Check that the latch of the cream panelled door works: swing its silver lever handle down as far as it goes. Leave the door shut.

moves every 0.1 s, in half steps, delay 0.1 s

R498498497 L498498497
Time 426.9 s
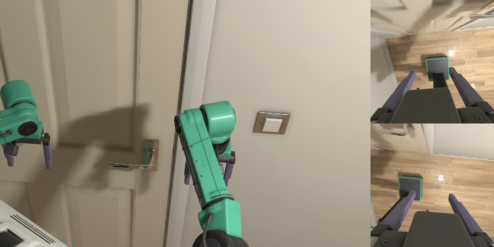C548 R537800466500600500600500497080e537755393 L429808480500600500600500497080e372761434

R496500498
R497508502502498503500
R495520511507496510500
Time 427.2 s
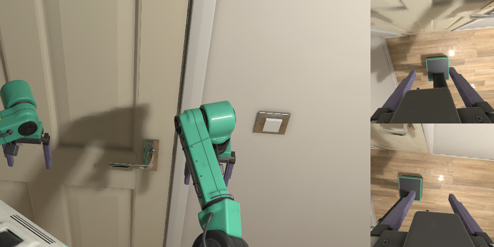C548 R537800466500600500600500497080e537755393 L429808480500600500600500497080e372761434

R491536518510496518500
R486550526514496524500e524530500
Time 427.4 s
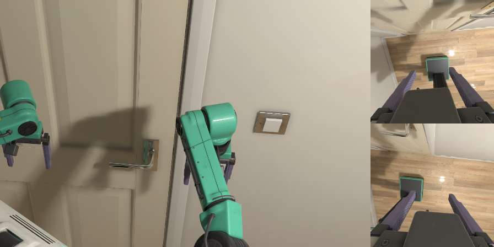C548 R536802467497600502600503498080e538757393 L429808480500600500600500497080e372761434

R479562534519494531500e530538499
R471570539522494536500e537552497
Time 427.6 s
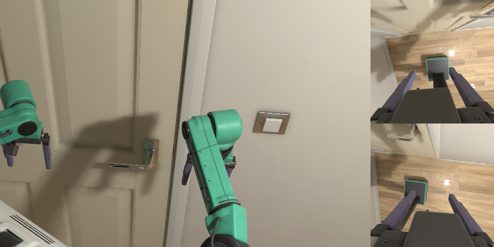C548 R535808470488599506599512500080e541760393 L429808480500600500600500497080e372761434

R463576545528494541500e538564496
R453578549533496545500e539576493
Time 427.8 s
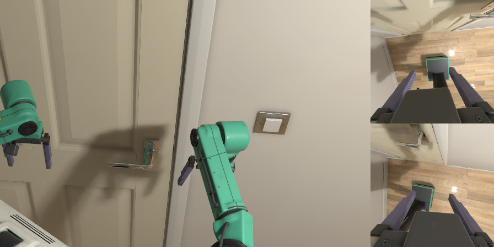C548 R532815475474596513597525504080e545765392 L429807480500600500600500497080e372761434

R441576552536502548500e538588491
R432572553539506551500e533596487
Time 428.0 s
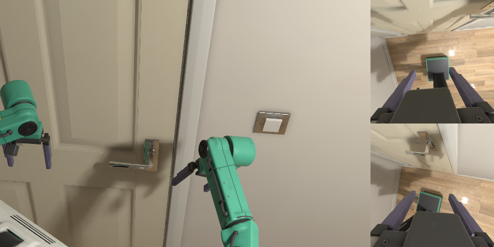C548 R529822479463590521593536508080e549773392 L429808480500600500600500497080e372761434

R428564554542512554500e526608485
R424552552543518556500e517614486
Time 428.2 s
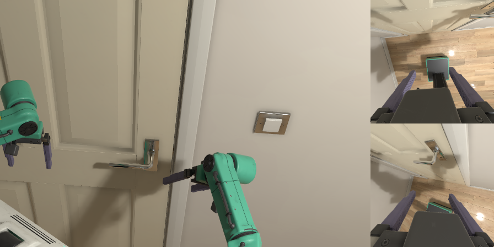C548 R521833486444575535582555514080e552783391 L429808480500600500600500497080e372761434

R425542549542524554500
R428530547539532553500
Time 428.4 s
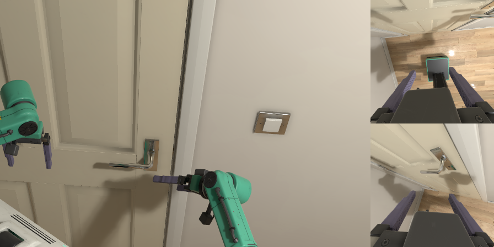C548 R513839492433556549570568519080e554795389 L429808480500600500600500497080e372761434

R433522541536538553500
R440516533531544549500
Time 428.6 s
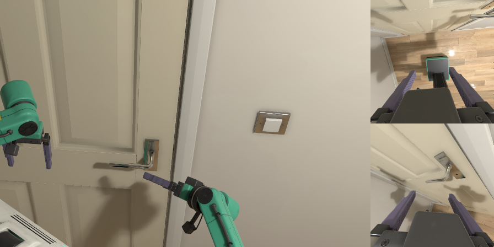C548 R507842496430540559561576522080e554807387 L429808480500600500600500497080e372761434

R450512527523548547500
R459510518516548545500
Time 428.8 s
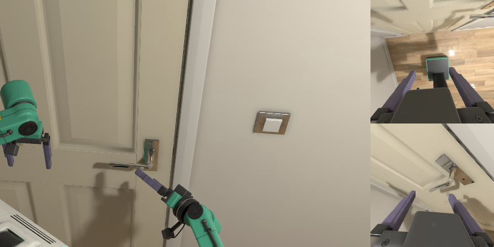C548 R499844502436513576546585524080e551820385 L429808480500600500600500497080e372761434

R466510511508548540500
R471512503502546538500e439578486
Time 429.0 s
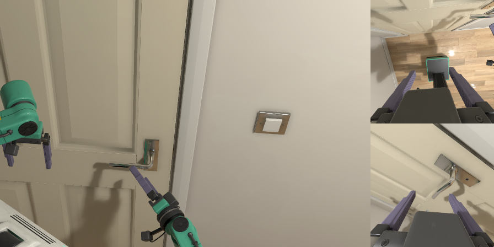C548 R495845504446502584538590522080e545831383 L429808480500600500600500497080e372761434

R474512498497544534500e434574485
R477514491494540531500e435562486
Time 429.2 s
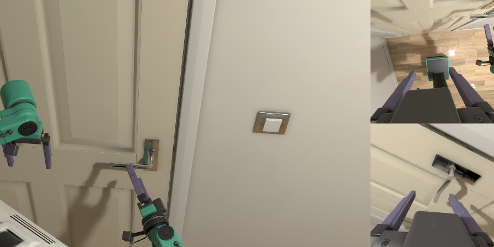C548 R492847505462493592528594519080e539839381 L429807480500600500600500497080e372761434

R478512489491534526500e440550490
R481512486489528522500
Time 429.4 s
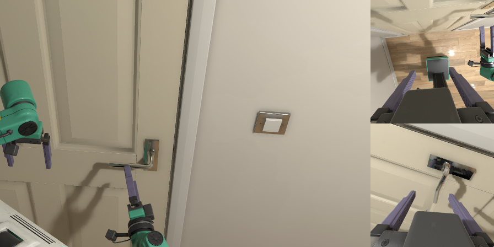C548 R489849505481491598516598512080e532846379 L429808480500600500600500497080e372761434

R484512487489522520500
R487508487491518516500
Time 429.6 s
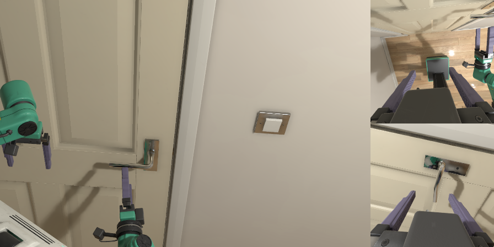C548 R487850503493494600509599506080e526850378 L429808480500600500600500497080e372761434

R489506491492512510500
R493504493495506506500
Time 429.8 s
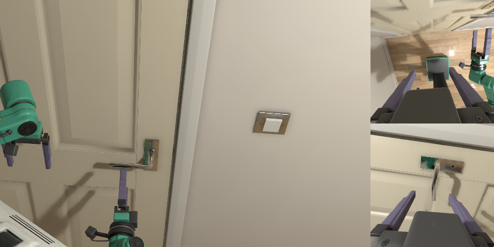C548 R485851502500498600503600502080e522853377 L429808480500600500600500497080e372761434

hold
hold
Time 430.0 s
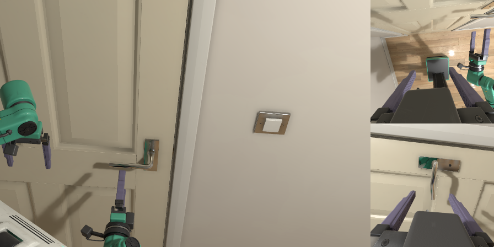C548 R485852502503500600500600500080e520854377 L429808480500600500600500497080e372761434

hold
hold
hold
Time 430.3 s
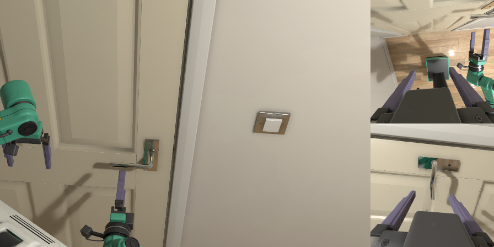C548 R485852502503500600500600500080e520854377 L429808480500600500600500497080e372761434

R498496497
hold
hold
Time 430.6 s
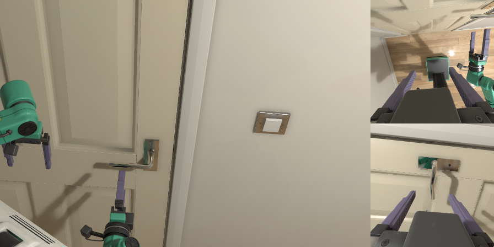C548 R484852502503500600500600500080e520854377 L429808480500600500600500497080e372761434

R499498520499502496492
R497498546499502491478
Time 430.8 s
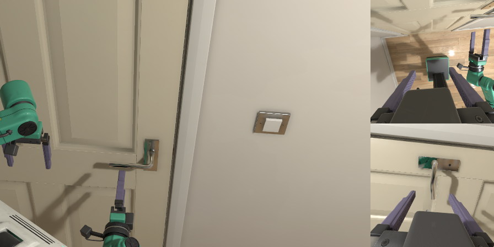C548 R484852502503500600501600500080e520854377 L429808480500600500600500497080e372761434

R496498561500500490500
R497498567500498493488
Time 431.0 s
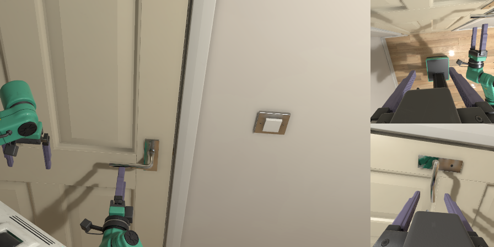C548 R484852508504500600504600500058e520854383 L429807480500600500600500497080e372761434

R500498563499498496500
R500498553501500497492
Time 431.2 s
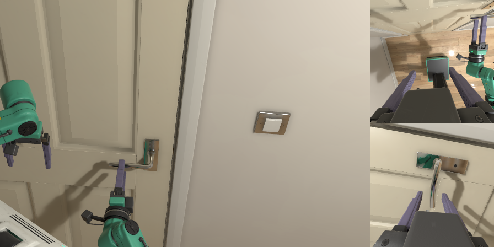C548 R484852514503500600506600500046e519854390 L429808480500600500600500497080e372761434

R499496537 L499498496
R497496521
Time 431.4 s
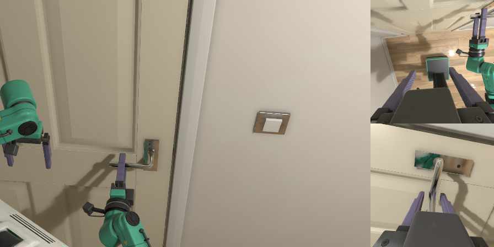C548 R484852521504500600507600500038e518854395 L429808480500600500600500497080e372761434

R501498509
R501498502
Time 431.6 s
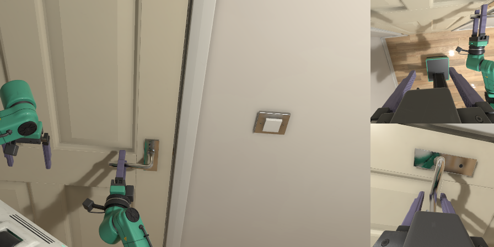C548 R484852523504500600508600500038e517854398 L429808480500600500600500497080e372761434

hold
R501498497500500500462
hold
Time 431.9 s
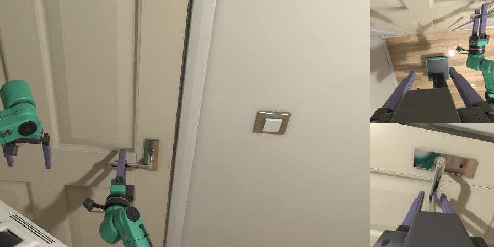C548 R484852524503500600508600500038e517854398 L429808480500600500600500497080e372761434

hold
hold
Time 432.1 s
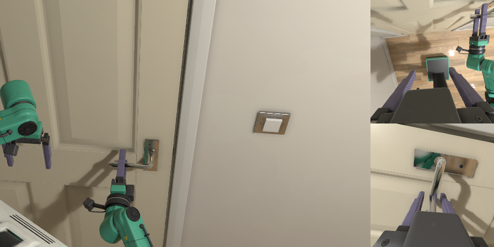C548 R484852524503500600508600500036e517853398 L429808480500600500600500497080e372761434

hold
R499496498
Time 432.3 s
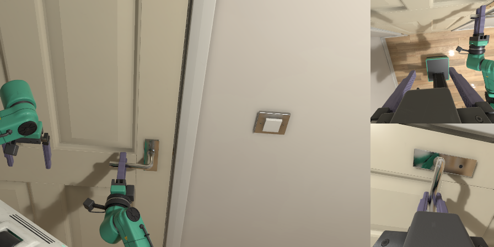C548 R484852524504500600508600500017e517854398 L429808480500600500600500497080e372761434

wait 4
R499494498
hold
hold
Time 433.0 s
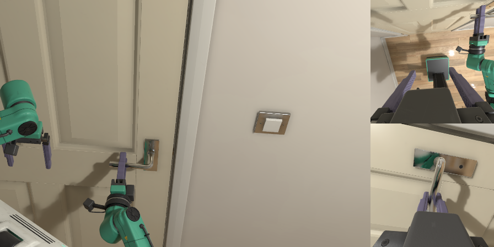C548 R484852524504500600509600500017e518853398 L429808480500600500600500497080e372761434

R499502498499500491500
R501512497500500478500
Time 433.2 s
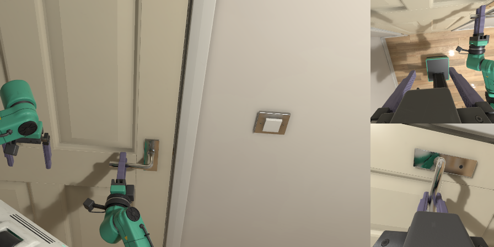C548 R484852524503500600510599499017e518853398 L429808480500600500600500497080e372761434

R501522497499500470500e499500498
R503526498498500465500
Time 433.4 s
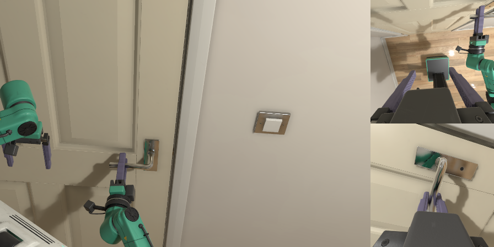C548 R484853524503500600517599499016e518853399 L429807480500600500600500497080e372761434

R506528498500500464500
R509528499498500462500
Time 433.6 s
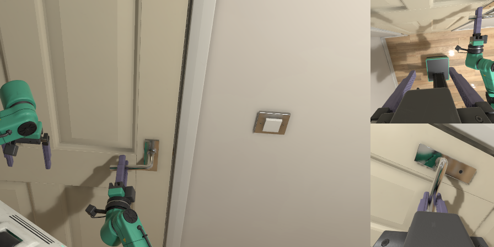C548 R484855524503500600530595499016e518853399 L429808480500600500600500497080e372761434

R512526497498500462500
R515526497497500463500
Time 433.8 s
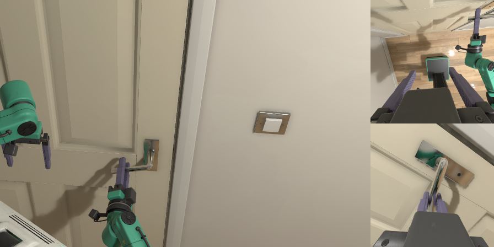C548 R485859524503499600547588499016e519852399 L429808480500600500600500497080e372761434

R516524499497500463500
R518522498498500465500
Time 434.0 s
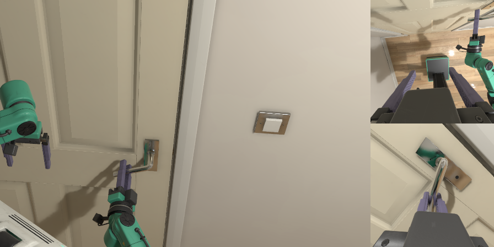C548 R486861524503500600558581499016e520852399 L429808480500600500600500497080e372761434

R519520496497500471500
R519518496498500479500
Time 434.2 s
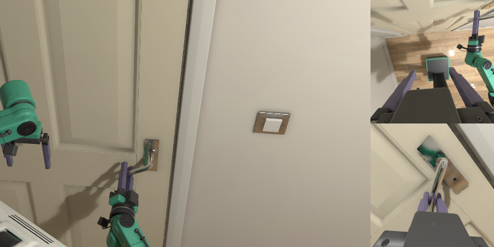C548 R487863524503500600566575498016e521851399 L429808480500600500600500497080e372761434

R519514496498500487500
R519512496499500491500
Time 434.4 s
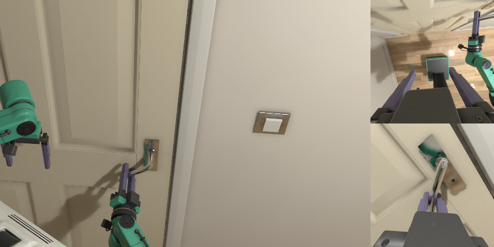C548 R488864523503500600574568498016e522850399 L428808480500600500600500497080e372761434

R518510498
hold
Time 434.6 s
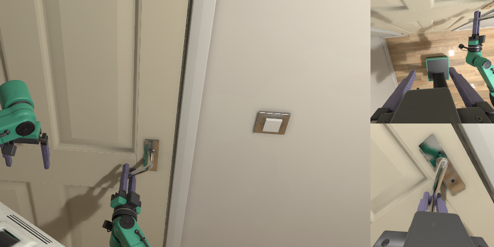C548 R488865523502499600575566499016e523850399 L428808480500600500600500497080e372761434

R518510498499502498500
L507500500
hold
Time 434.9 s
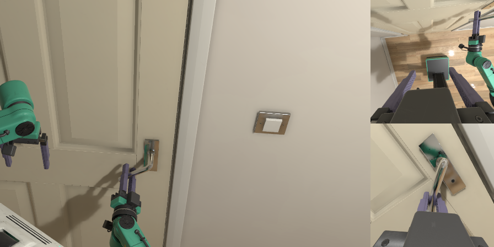C548 R488865523502499600575566499016e523850399 L428808480500600500600500497080e372761434

hold
R511504498499502506500
R504496499500502514500
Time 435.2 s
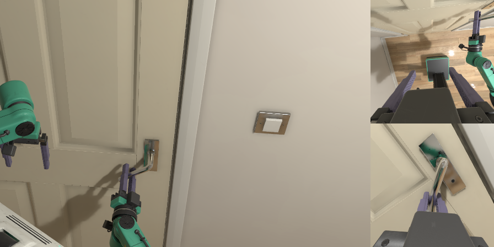C548 R488865523502499600575566499016e523850399 L428808480500600500600500497080e372761434

R497488499501502526500
R494482499500502532500
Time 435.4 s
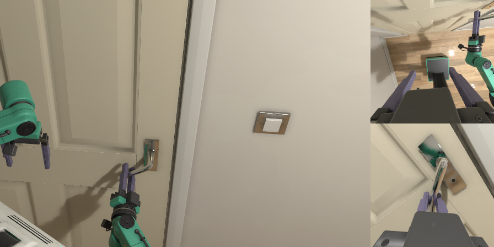C548 R488864523503499600571571499016e522850399 L429808480500600500600500496080e372761434

R494480499500502536500 L503498498
R494478499500502539500
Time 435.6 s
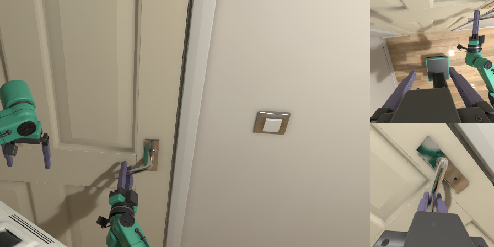C548 R486862524503500600561579498016e521851399 L429808480500600500600500497080e372761434

R494478499502500538500
R497478499502500538500
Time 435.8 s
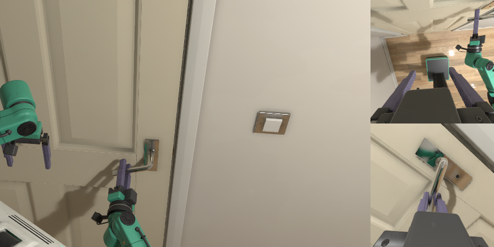C548 R485859524503500600549587499016e520852399 L429808480500600500600500497080e372761434

R497478499502500538500
R497480499500500536500
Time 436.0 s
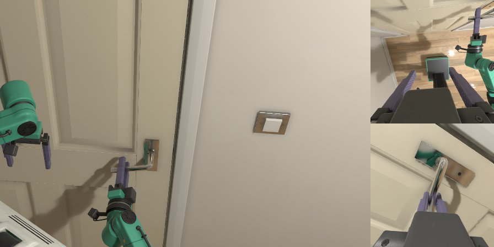C548 R485857524503500600537593499016e520852399 L429808480500600500600500497080e372761434

R499482498500500532500
R499484498500500529500
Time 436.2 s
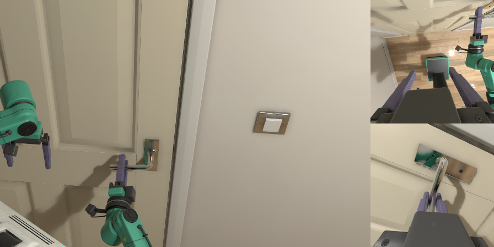C548 R484854524503500600525597499016e519852399 L429808480500600500600500497080e372761434

R500488500500500522500
R500494500501502516520
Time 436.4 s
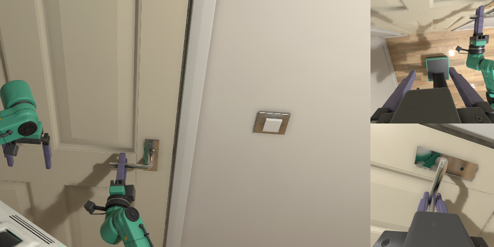C548 R484852524503500600516599500016e519853399 L429808480500600500600500497080e372761434

R500496500
R500498500499500506500
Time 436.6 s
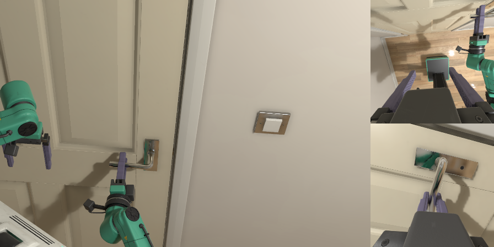C548 R484852524503500600513599500016e518853399 L429808480500600500600500497080e372761434

hold
R500498493501500502524
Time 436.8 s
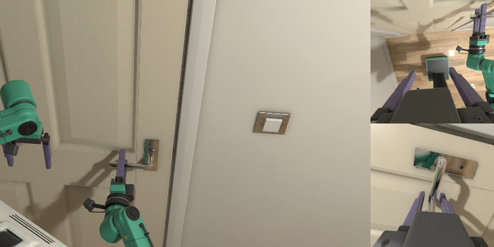C548 R484852524503500600511599499036e518853399 L429808480500600500600500497080e372761434

R497496475e496508481
R497498456501500502520e502508464 L497498495
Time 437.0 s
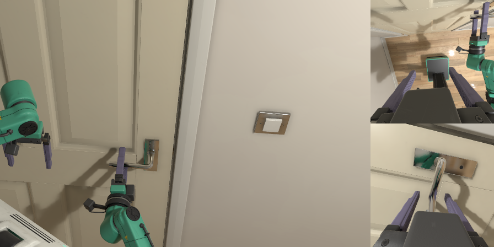C548 R484852523503500600511599500060e518853398 L429808480500600500600500497080e372761434

R498498433e509506446
R497498415e512502429
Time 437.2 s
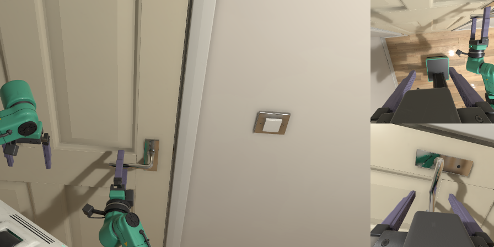C548 R484852519503500600510599499080e518854395 L429808480500600500600500497080e372761434

R497498403e511498417
R497498400e507492411
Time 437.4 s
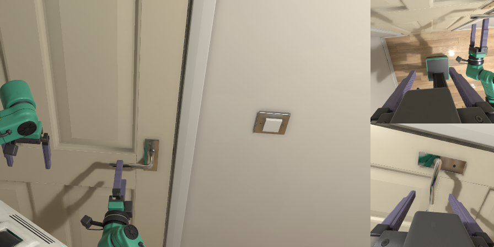C548 R483852508503500600510599499080e520854387 L429808480500600500600500497080e372761434

R497498410e502488418
R498498429e500486432
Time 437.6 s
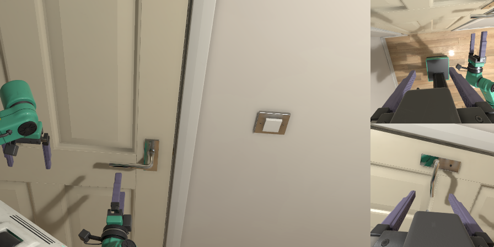C548 R483852497503500600510599499080e521853377 L429808480500600500600500497080e372761434

R499498460e497492461
Re495500486
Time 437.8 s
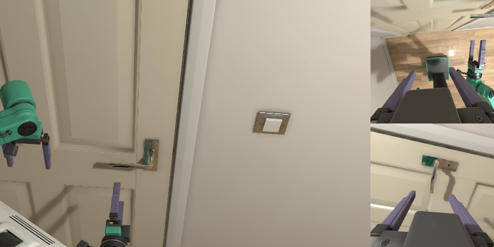C548 R483852490503500600510599499080e522851369 L429808480500600500600500497080e372761434

hold
hold
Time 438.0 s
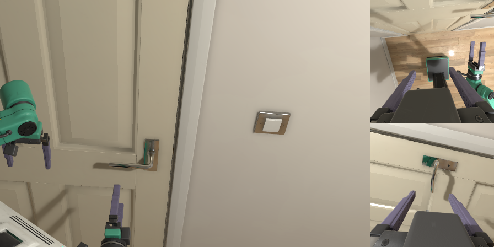C548 R483852490503500600510599500080e522851368 L429808480500600500600500497080e372761434

R501498497
hold
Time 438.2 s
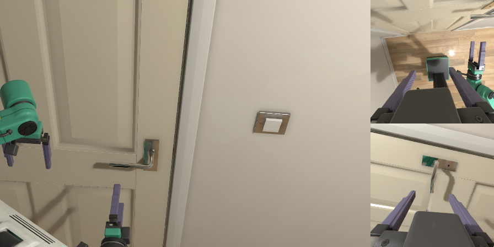C548 R483852490503500600510599500080e521851368 L429808480500600500600500497080e372761434

hold
hold
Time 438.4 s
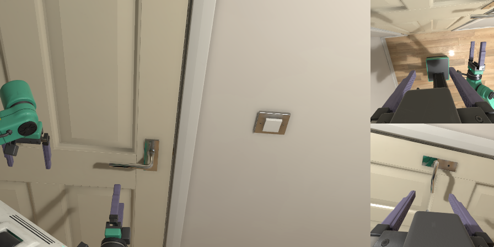C548 R483852490503500600510599500080e521851368 L429808480500600500600500497080e372761434

hold
hold
hold
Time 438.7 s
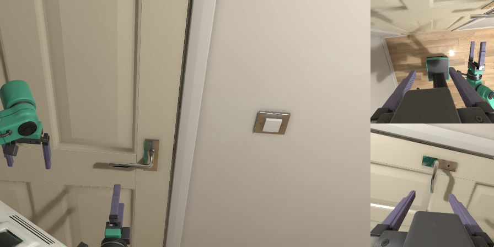C548 R483852490503500600510599500080e521851368 L429808480500600500600500497080e372761434

hold
hold
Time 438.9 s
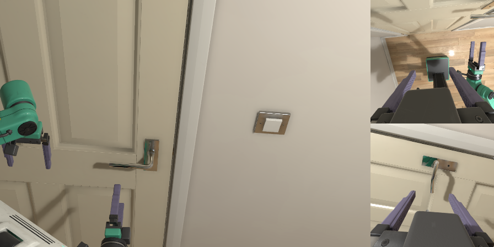C548 R483852490503500600510599500080e521851368 L429808480500600500600500497080e372761434

hold
hold
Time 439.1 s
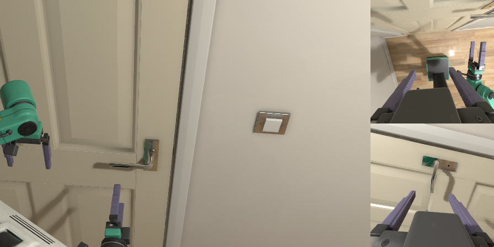C548 R483852490503500600510599500080e521851368 L429808480500600500600500497080e372761434

hold
hold
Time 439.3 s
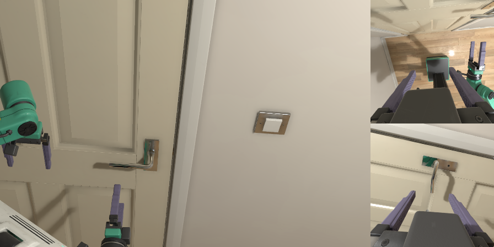C548 R483852490503500600510599500080e521851368 L429808480500600500600500497080e372761434

hold
hold
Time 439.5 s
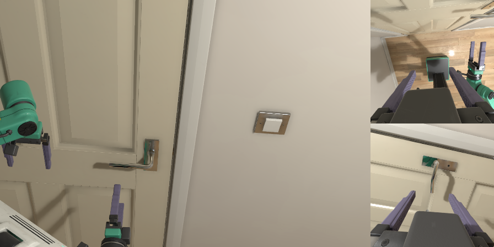C548 R483852490503500600510599500080e521851368 L429808480500600500600500497080e372761434

done
